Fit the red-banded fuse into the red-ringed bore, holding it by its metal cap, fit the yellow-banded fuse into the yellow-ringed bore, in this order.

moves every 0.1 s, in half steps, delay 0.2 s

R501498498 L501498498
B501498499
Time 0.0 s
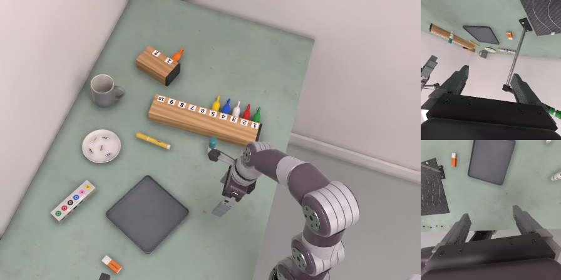C561 R533825383471595491525516595094e575728339 L489831308472541587408513464094e527742249

B502493497
B505485495
B507477492
B510470489
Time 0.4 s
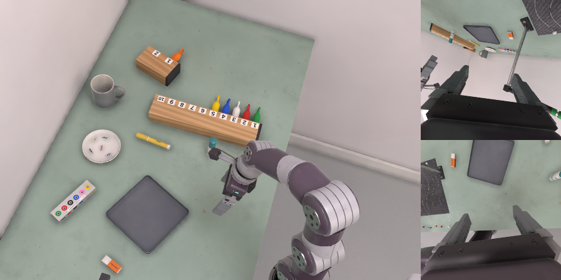C561 R534824386471595492526516595094e575728342 L489831311473540587407513465094e527742253

B512463486
B514457484
L500500502 B515451482
B516447480
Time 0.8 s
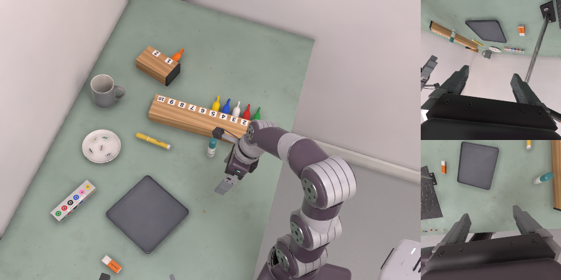C561 R536825405471595493530516594094e576728359 L489831331476541588406513469094e524742271

B518442478
B519438477
R500500502 B520435476
B520434476
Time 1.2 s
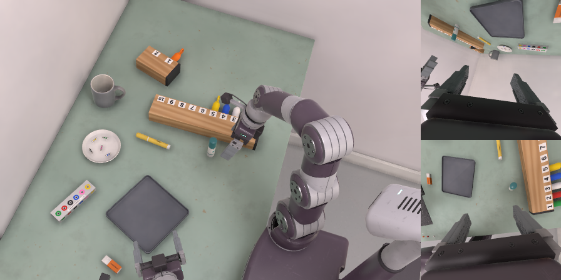C561 R542825434470595495536516592094e579728386 L490831364482541590404513475094e521742302

B521433475
B521432475
B520433475
B520434476
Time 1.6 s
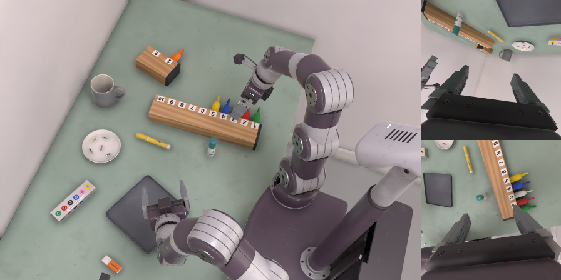C561 R551825468470595497543516589094e585728417 L494831402489541591402513482094e520742337

B520437477
B519440478
B517444479
B516449481
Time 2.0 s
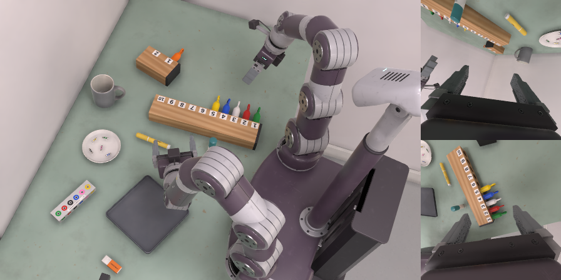C561 R563825500470595499549516586094e592728446 L501831438495541591401513489094e522742371

B514454483
B512460485
B510467487
B509474490
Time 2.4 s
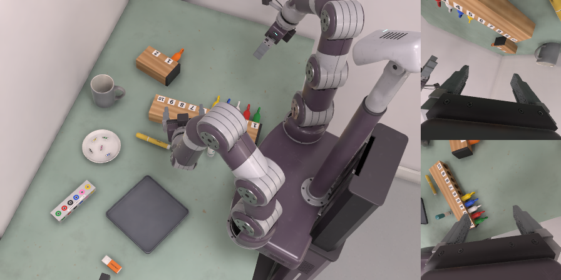C561 R573825522470595501553516583094e599728466 L508831463500541591401513494094e525742395

B507481493
B504489496
hold
hold
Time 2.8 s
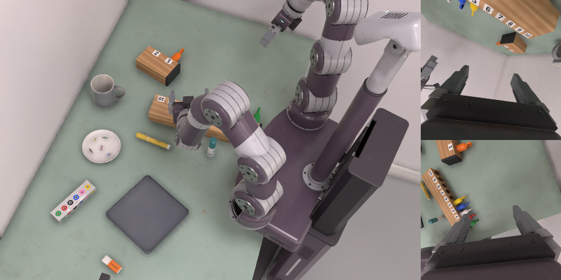C561 R577825531470595501555516582094e602728475 L510831474502541591401513497094e527742406

hold
hold
hold
L497502495501494496497
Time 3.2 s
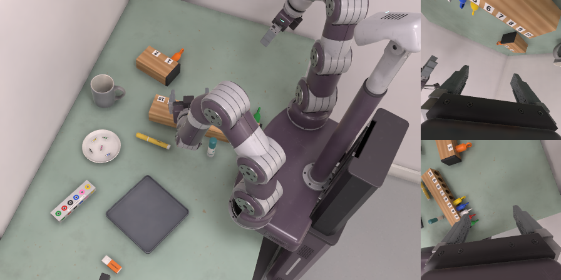C561 R577825531470595501555516582094e602728475 L511831474502541591401513497094e527742406

L491504488503486489494
L483506479506474480500
L475510473506462472497
L473512472507456468500
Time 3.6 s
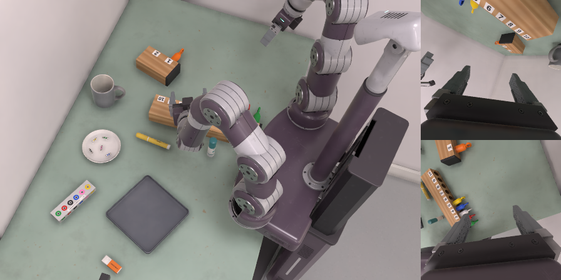C561 R577825531470595501555516582094e602728475 L509832472498539592402519490088e526743406

L470512470507454468497
L470512470509454467500
Re498500500 L470510470510454467497e510508500
L468510471513456468500
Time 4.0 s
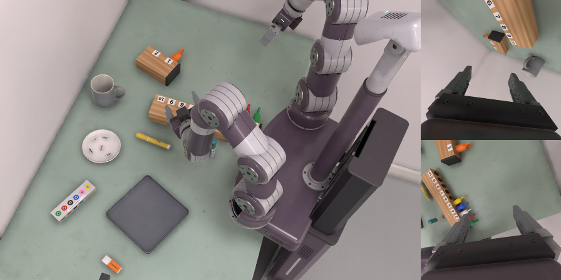C561 R577825531470595501555516582094e602728475 L502835465474537589421545458082e525745407

L468508471517456467497
L468510471519456467500
L466510471519456469497
L466508471519456469500
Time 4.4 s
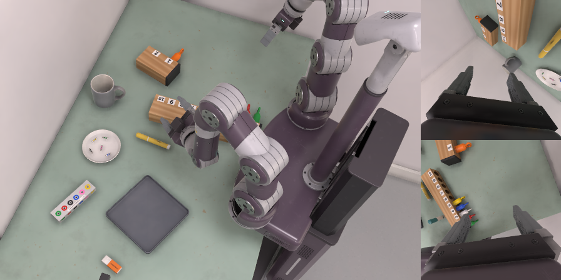C561 R577825531470595501555516582094e602728475 L495837459455536582452568444076e526748408

L466506469519454469497
L466506469522456470500
L464506472526456473497
L462506472529456475500
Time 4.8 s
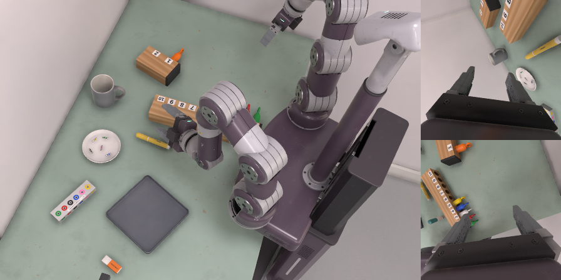C561 R577825531470595501555516582094e602728475 L488839453438537570488583446070e526749411

L462508470529456475497
L462506470527456475500
L462506470529456475497
L461506468531456476500
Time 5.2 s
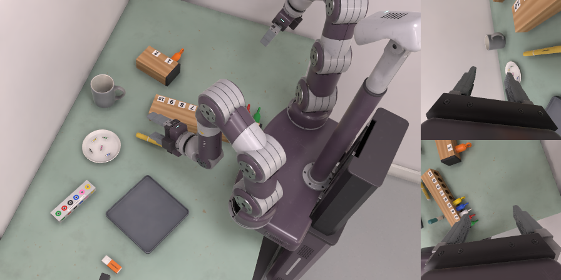C561 R577825531470595501555516582094e602728475 L480841447425536555520592466064e526751413

L461508468532458478497
L461508468533458482500
L459506467535456481497
L459506467535456481500
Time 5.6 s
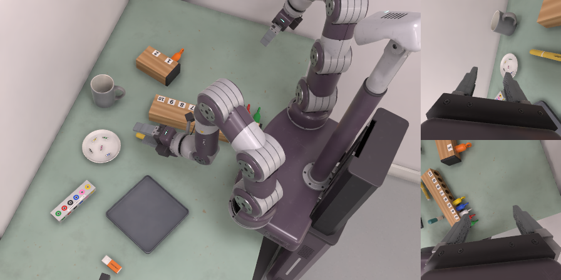C561 R577825531470595501555516582094e602728475 L471842440416538538541591499058e525752414

L461508466535456483497
L461510464536456485500
L461510464536458485497
L461508464536458487500
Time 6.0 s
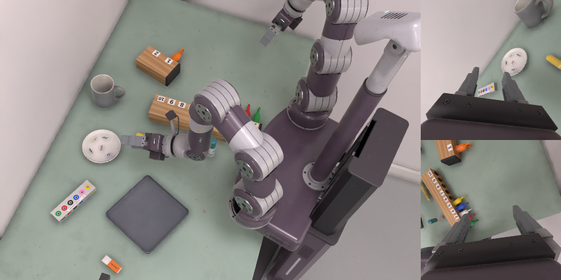C561 R577825531470595501555516582094e602728475 L464844433411541522546583532052e523752414

L461510464537456491497
L461512464537456491500
L461514464537456491497
L462516464537456491500
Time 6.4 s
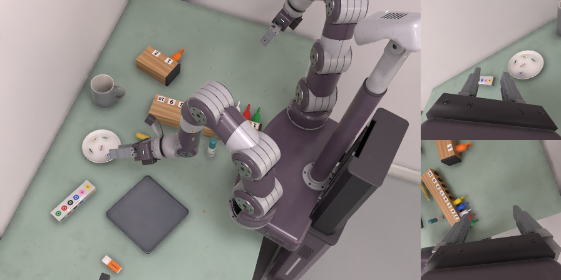C561 R577825531470595501555516582094e602728475 L454847424411545503534563570046e519754413

L462516464537456493497
L465518465538456495500
L465520467536456497497
L468524469537456499500
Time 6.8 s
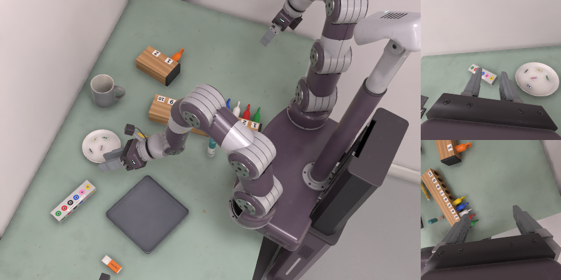C561 R577825531470595501555516582094e602728475 L446851417415550487509538592040e514756412

L471524472537456499497
L478522478535456500500
L486518485533458500500
L493510489525470500500
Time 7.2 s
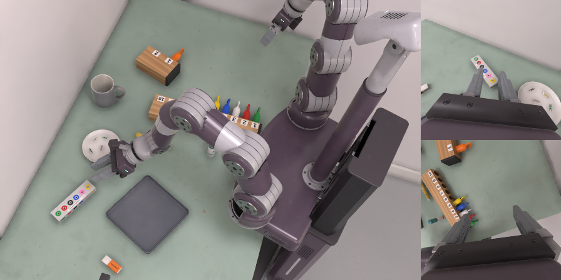C561 R577825531470595501555516582094e602728475 L439857411421556474476512596034e509761412

R501498498 L499504494515482501500
L501500496506492501500
hold
hold
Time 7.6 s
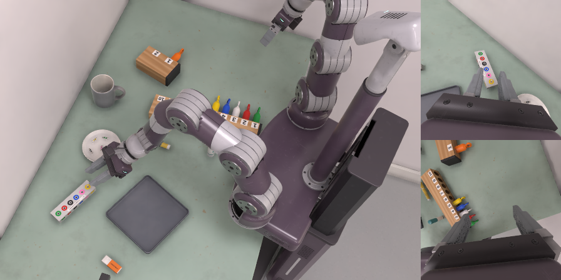C561 R577825531470595501555516582094e602728475 L438858409426559469461500592034e507762412

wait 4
L503498497
hold
hold
hold
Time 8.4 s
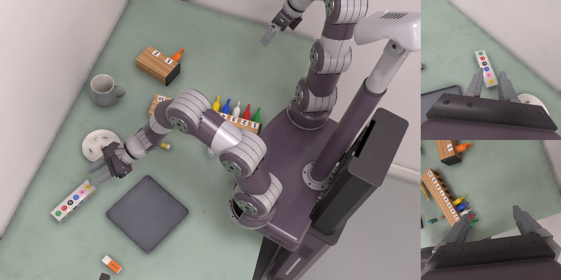C561 R577825531470595501555516582094e602728475 L438858409426559469461500592034e507761412

L494502499500500500496
L485510499500500500491
L482518500
L480526501500500500496
L482532500
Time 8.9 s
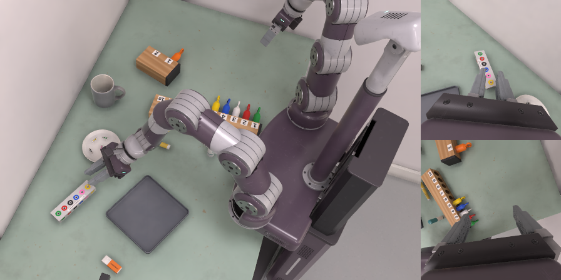C561 R577825531470595501555516582094e602728475 L436860409426559468461500592025e505764413

L487536499500500500496
L494536499
L498534499502500500496
L500528498
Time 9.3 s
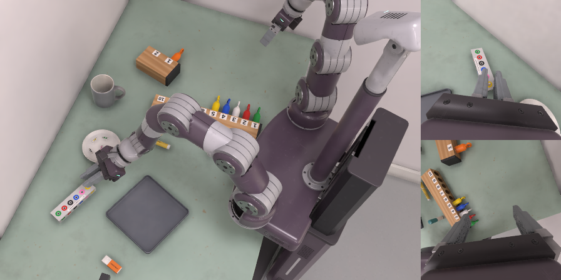C561 R577825531470595501555516582094e602728475 L433868409426559468461501592017e501771414

L502520500
L502512500
L502504500
hold
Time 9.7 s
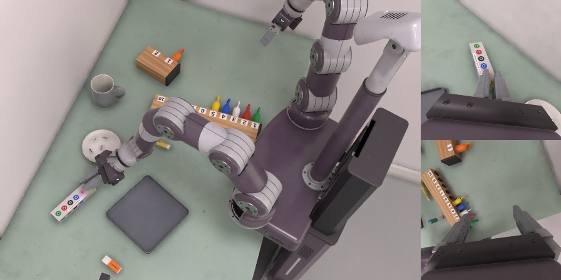C561 R577825531470595501555516582094e602728475 L432874410426560468461500592013e499775415

hold
hold
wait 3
L500498500500500500496
hold
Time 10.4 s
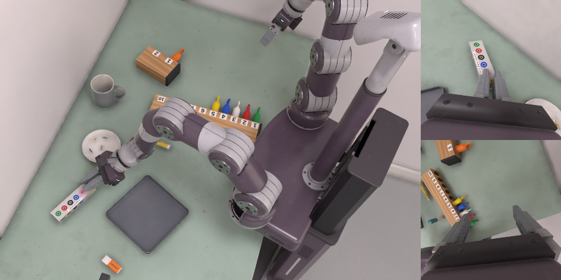C561 R577825531470595501555516582094e602728475 L432874410426560468461500592013e499775415

L500500500500500500497
hold
L501498498
L501496498
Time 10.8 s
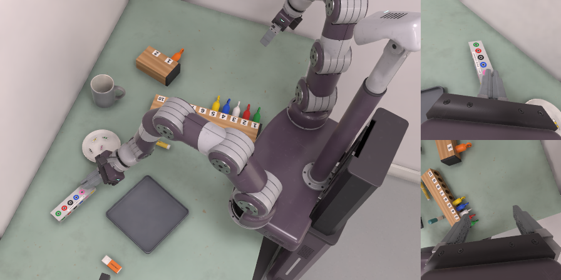C561 R577825531470595501555516582094e602728475 L432874410426559468461500592004e499776415

L500490498
L501484498
L501480498
L496480493
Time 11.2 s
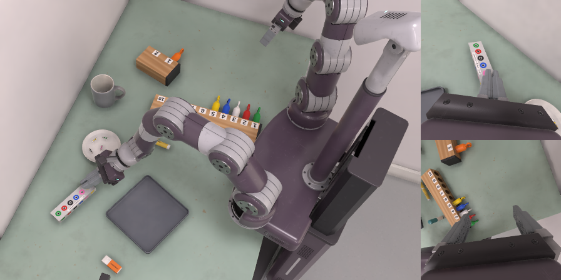C561 R577825531470595501555516582094e602728475 L432872410426560468461500592004e500774415

L488482484
L474480467
L460480452
L454486445
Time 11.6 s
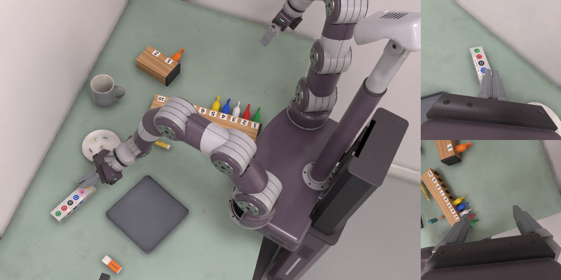C561 R577825531470595501555516582094e602728475 L429868406426560468461500592004e499771411

L453496443
L459504450
L468510462
L482510478
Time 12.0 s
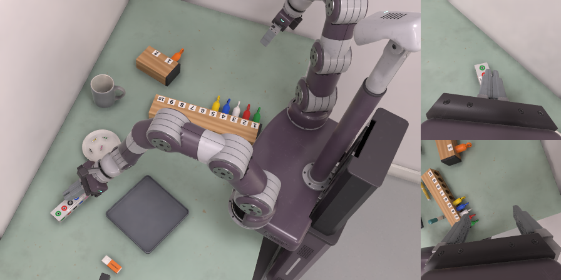C561 R577825531470595501555516582094e602728475 L419867394426560468461500592004e495772403

L493506489
hold
hold
hold
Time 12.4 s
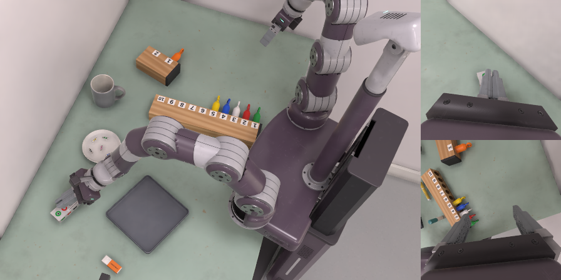C561 R577825531470595501555516582094e602728475 L417869391426560468461500592004e493774401

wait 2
L501502498
L501506498
L502508500
L502508500
L502506500
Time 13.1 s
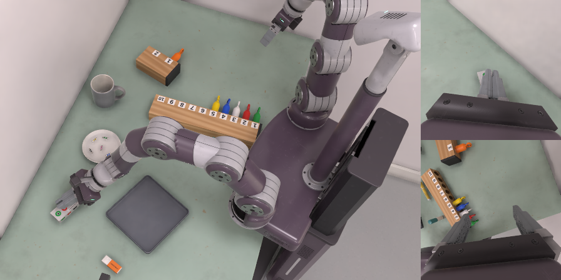C561 R577825531470595501555516582094e602728475 L417870391426560468461500592004e492775401

L501506498
Re500500500 L501508498e490506502
L502510500
L502508500
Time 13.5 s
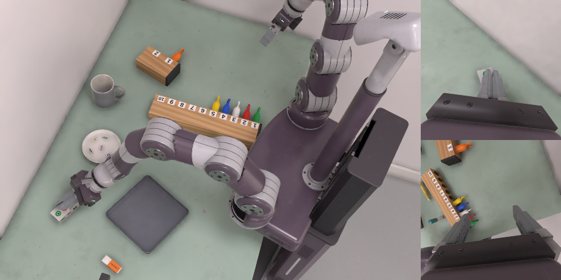C561 R577825531470595501555516582094e602728475 L417872391426560468461500592004e491777401

L502504500
hold
hold
hold
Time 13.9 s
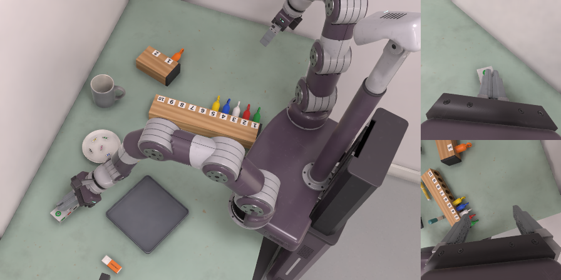C561 R577825531470595501555516582094e602728475 L417874391426559468461500592004e491778401

L502500500500502500512
hold
L501500498500500500500
hold
L500492498
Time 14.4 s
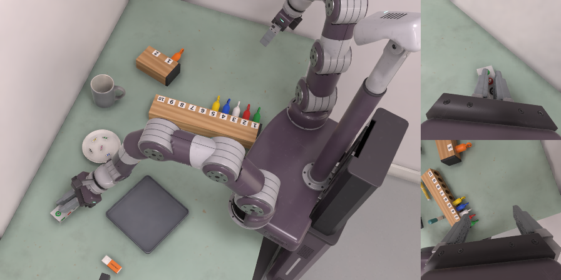C561 R577825531470595501555516582094e602728475 L417874391426559469461500592016e491778401

L500484500
L503480505
L508478517500496500500
L513476538500492502509
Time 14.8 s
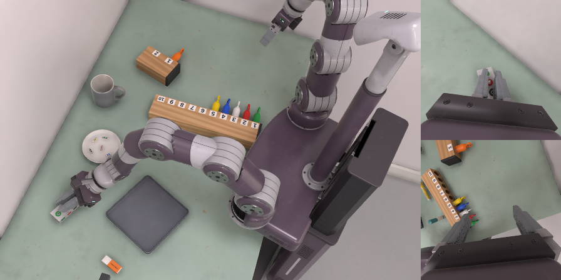C561 R577825531470595501555516582094e602728475 L417872392426559469461500592016e491776401

L520474567500490502500
L527478586498488500500
L529484596498488500500
L530494600499486502500
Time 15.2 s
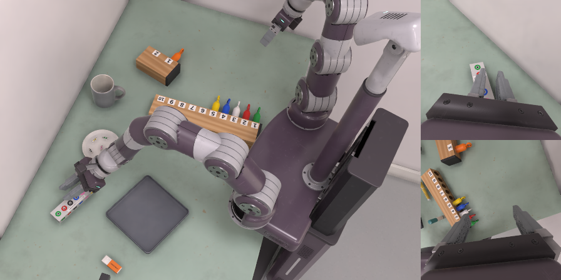C561 R577825531470595501555516582094e602728475 L420867405428559463455500589025e495773412

L530500600500486502500
L530506600500488500500
L530510600500488500500
L530514598500486502500
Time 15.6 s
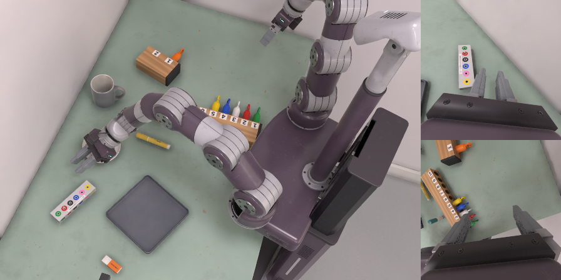C561 R577825531470595501555516582094e602728475 L426867427431557456446500584025e500779427

L529520596500486502500
L526528584500488502500
L521530569499488502500
L513526546500490502500
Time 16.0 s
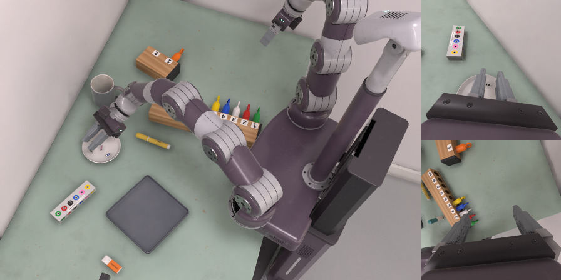C561 R577825531470595501555516582094e602728475 L432871448436556448437500578025e505793440

L508518523
L503508505500498500500
hold
hold
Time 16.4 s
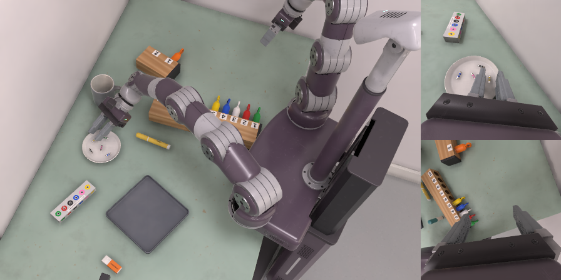C561 R577825531470595501555516582094e602728475 L434876455439556444433500574025e507804444

hold
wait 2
L499500496500500500487
L499504496
L499506496
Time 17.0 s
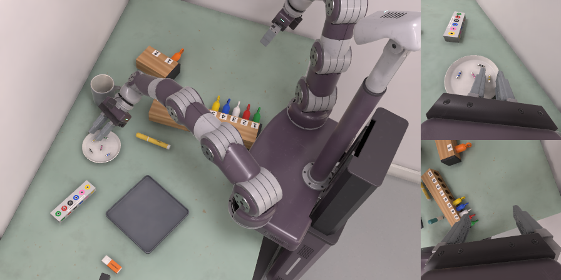C561 R577825531470595501555516582094e602728475 L434876455439556444433500574025e507804444

L499508496500502502500
L499508496
L500508498502504500500
L500508498
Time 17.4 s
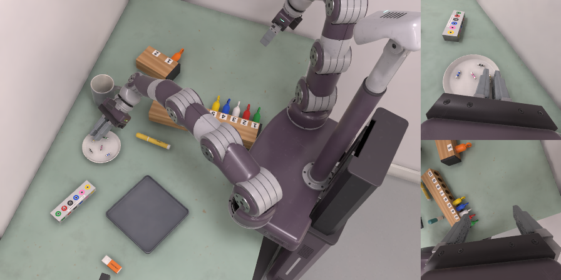C561 R577825531470595501555516582094e602728475 L434877455438555444433500575012e506805444

L501508496
L501508498
L501498498
hold
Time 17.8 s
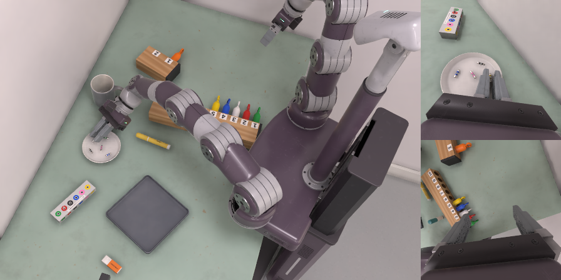C561 R577825531470595501555516582094e602728475 L434879455437556446435500576012e506806444

hold
hold
hold
hold
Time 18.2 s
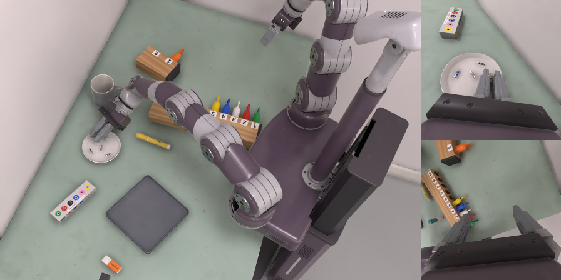C561 R577825531470595501555516582094e602728475 L434879455437556446435500576012e506806444

L500498498500500500497
hold
hold
L501498498500500500497
hold
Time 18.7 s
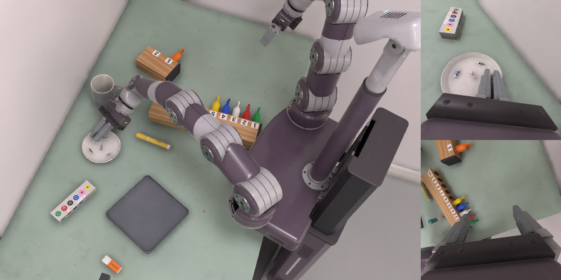C561 R577825531470595501555516582094e602728475 L434879455437556446435500576008e506806444

hold
hold
L500490498
L501482498500502500507
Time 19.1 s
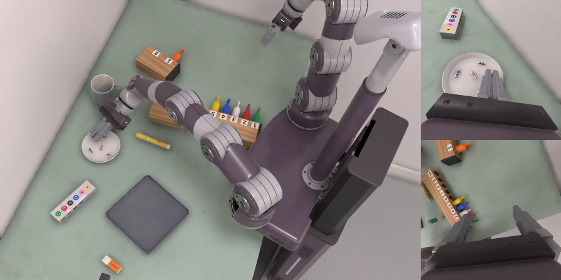C561 R577825531470595501555516582094e602728475 L434879455437556446435500576004e506806444

L501482496496506499500
L501486494489514498500
L498486492480526494500
L498480490473536492500
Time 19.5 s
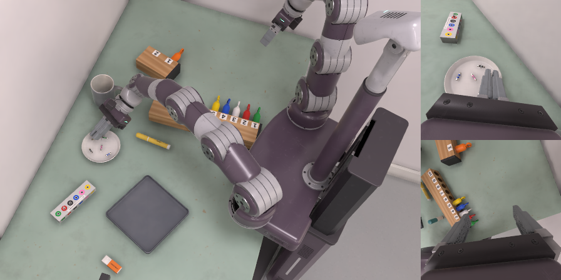C561 R577825531470595501555516582094e602728475 L434876454435554447439504579004e507802443

L499480486469542491500
L498480484467544491500
L498482482465544492500
L500484482463542490500
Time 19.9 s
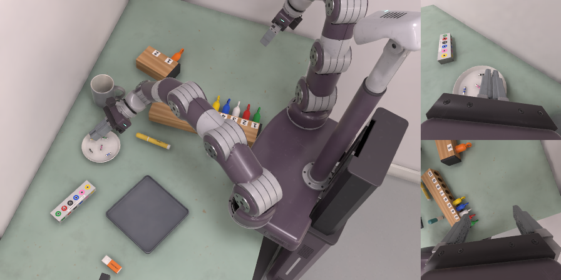C561 R577825531470595501555516582094e602728475 L433872452424548458466526590004e508793442

L499486480461542491500
L499488480461540491500
L499490480463540490500
L501490477463540490500
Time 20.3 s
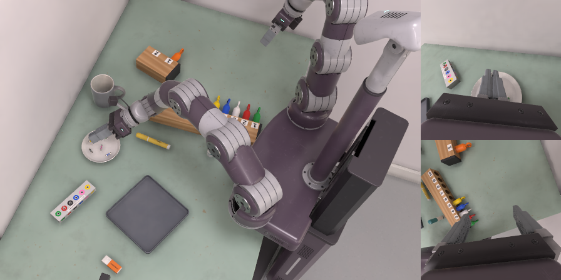C561 R577825531470595501555516582094e602728475 L433870448415544470499554584004e508786438

L503492477461540491500
L501492477461540491500
L500494475459538491500
L502496475459538491500
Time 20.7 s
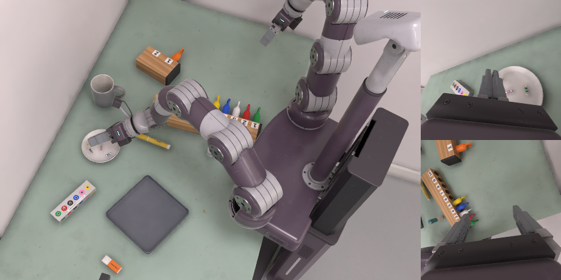C561 R577825531470595501555516582094e602728475 L433868444412544484527575561004e506780432

L502496475461538491500
L502496475461538491500
L504496472459540491500
L504498472459540491500
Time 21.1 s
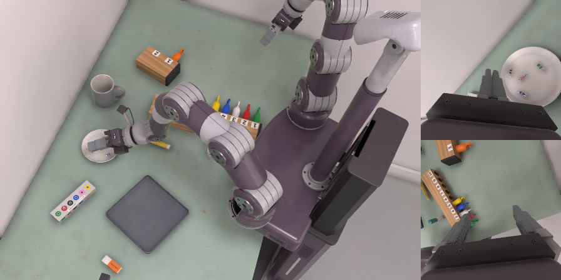C561 R577825531470595501555516582094e602728475 L434867439412548496546586525004e504775426

L503498470461538491500
L503500470461538491500
L503500468459540491500
L503500468459540491500
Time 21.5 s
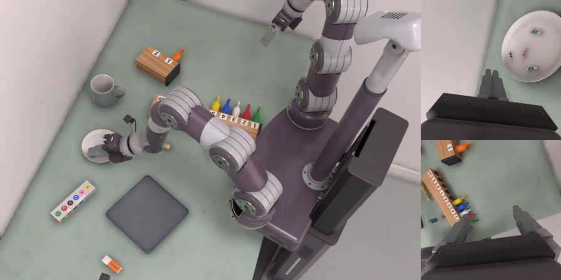C561 R577825531470595501555516582094e602728475 L435867433416555506553583483004e502770418

L503500468461540491500
L503502468461540491500
L502502467463540490500
L502504467463540490500
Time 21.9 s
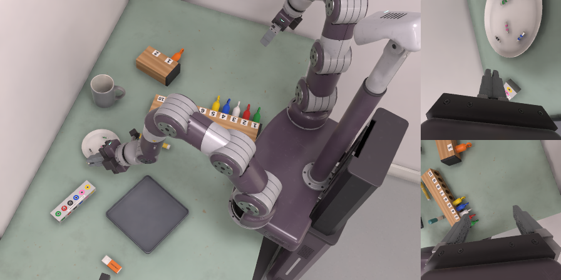C561 R577825531470595501555516582094e602728475 L435868427423562513548570448004e500766412

L502504467461540491500
L502504467461542491500
L504506466462542489500
L502508467464542488500
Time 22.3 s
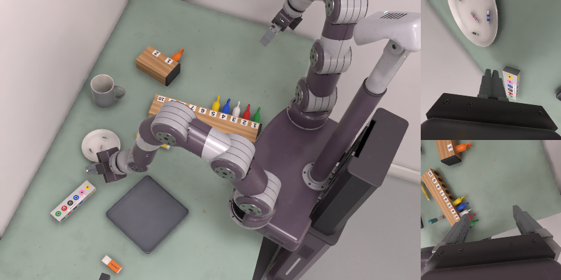C561 R577825531470595501555516582094e602728475 L436869420434573516528544414004e498762402

L501510469466542488500
L501514471466542488500
L502512475466542488500
L501510479467540490500
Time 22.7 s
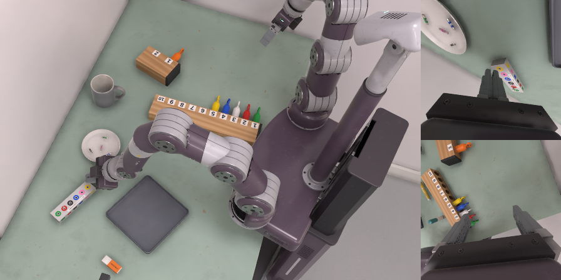C561 R577825531470595501555516582094e602728475 L436872413446583515500518402004e497761397

L501506487475530492500
L501502496486516495500
L501500498495508497500
hold
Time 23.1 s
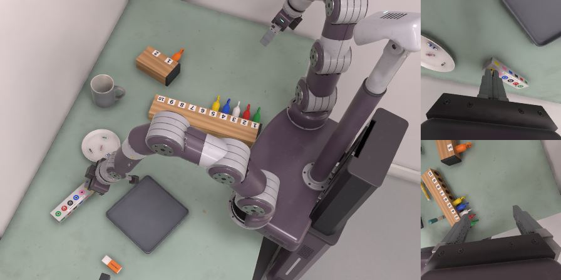C561 R577825531470595501555516582094e602728475 L436874410455589510478500402004e495761397

L502498500500500500500
hold
hold
hold
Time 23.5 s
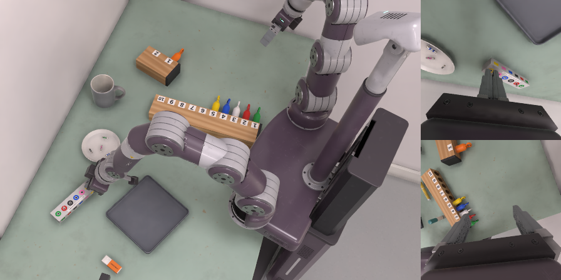C561 R577825531470595501555516582094e602728475 L436874410456589511477500403004e495762397

hold
L501502498
L501506498
L501508498
L502506500
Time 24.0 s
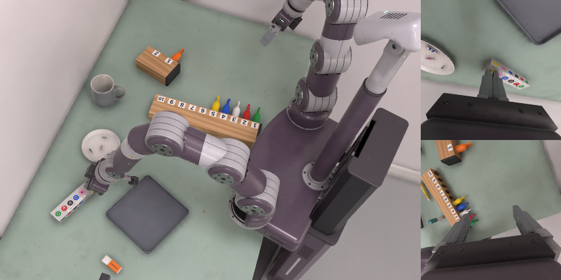C561 R577825531470595501555516582094e602728475 L436875410456589510477500403004e495762397

L502504500
L502504500
hold
L501502498498500499500
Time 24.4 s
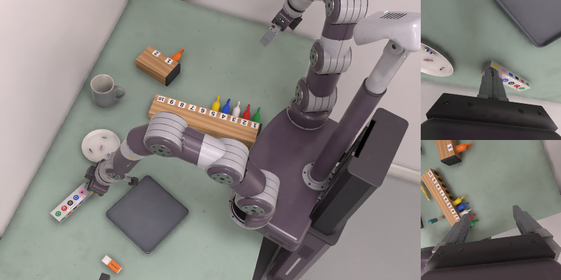C561 R577825531470595501555516582094e602728475 L436876410456589511477500403004e494763397

hold
L502498500500500500500
hold
hold
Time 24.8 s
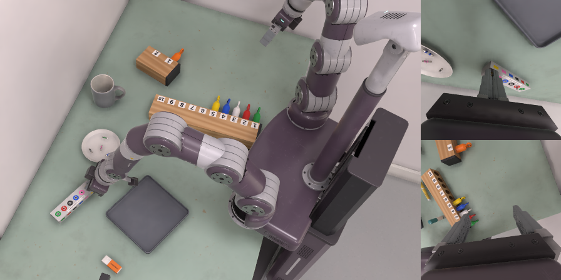C561 R577825531470595501555516582094e602728475 L436876410456590510477499403004e494763397

Re500500498 L502500500498500490509e488498503
Re500502500 L502502500495500479500e479496505
L503504497493500473500
L503502497491500471500
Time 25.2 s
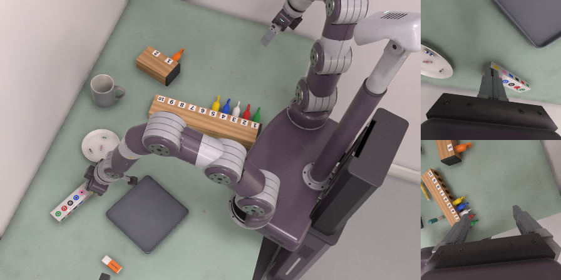C561 R577825531470595501555516582094e602728475 L436877410464593509477500403004e492763397

L504502499490500467500
L504502499492500465500
L502500500495500479500
hold
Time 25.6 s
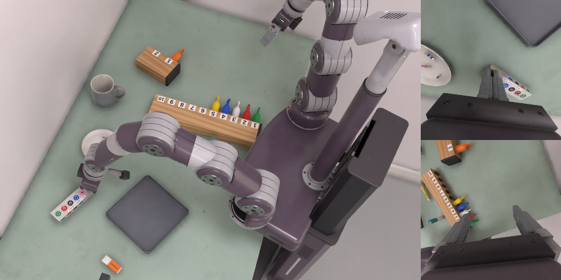C561 R577825531470595501555516582094e602728475 L437877410488599502477499403005e489767398

L502500500500500500500
hold
hold
L502498500500500500511
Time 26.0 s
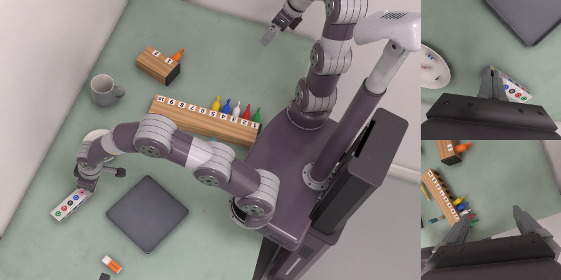C561 R577825531470595501555516582094e602728475 L437878410490600502477499403004e488768399

hold
hold
hold
hold
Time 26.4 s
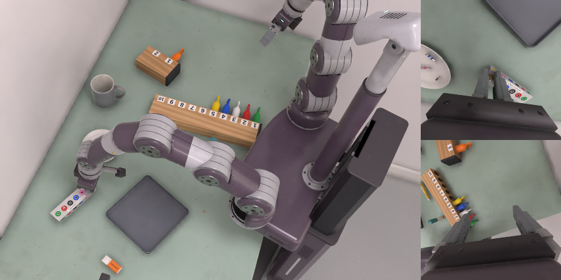C561 R577825531470595501555516582094e602728475 L437878410490600502477499403015e488768399

L501490498501500504500
L501478498502500508509
L504468499502500510500
L504458499503500514513
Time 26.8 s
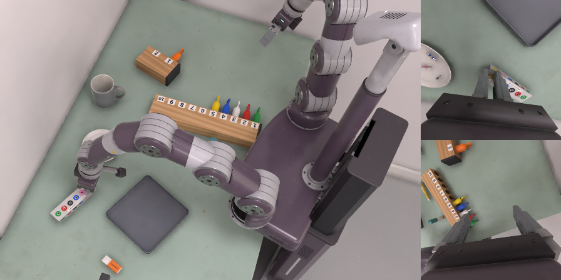C561 R577825531470595501555516582094e602728475 L437876410488599502477499403021e489766398

L510444498507500521500
L517432496509500527508
L529428491508500533500
L535432490508500535509
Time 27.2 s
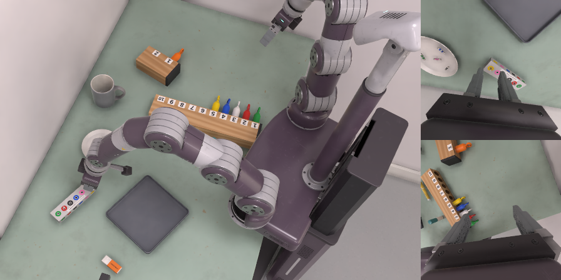C561 R577825531470595501555516582094e602728475 L439864409473596506477500403042e498754396

L535446492510500533500
L531460491509500531509
L521476493506500523500
L512488497503500514500
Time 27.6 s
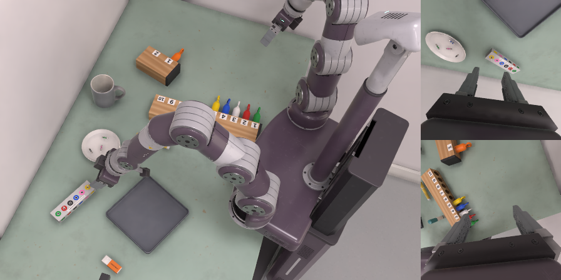C561 R577825531470595501555516582094e602728475 L446852408449585512477500403060e511743393

L504496499501500506500
hold
hold
hold
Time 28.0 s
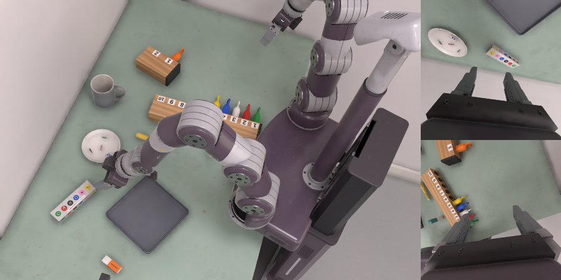C561 R577825531470595501555516582094e602728475 L447851408443581513477500403060e513742392

hold
hold
hold
hold
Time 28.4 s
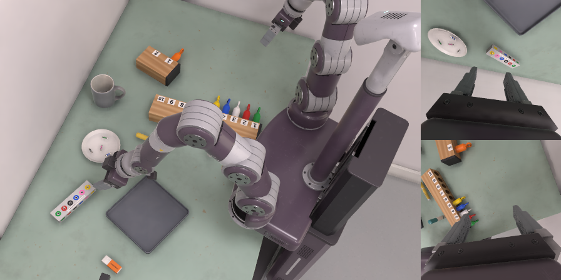C561 R577825531470595501555516582094e602728475 L447851408443581513477500403060e513742392

hold
hold
hold
hold
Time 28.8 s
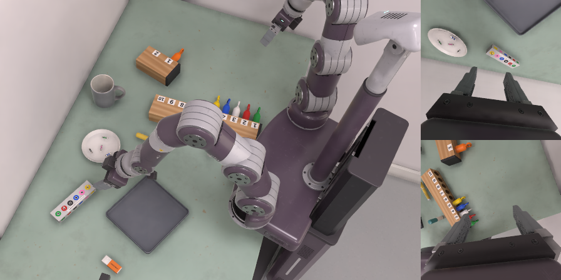C561 R577825531470595501555516582094e602728475 L447851408443581513477500403060e513742392

done
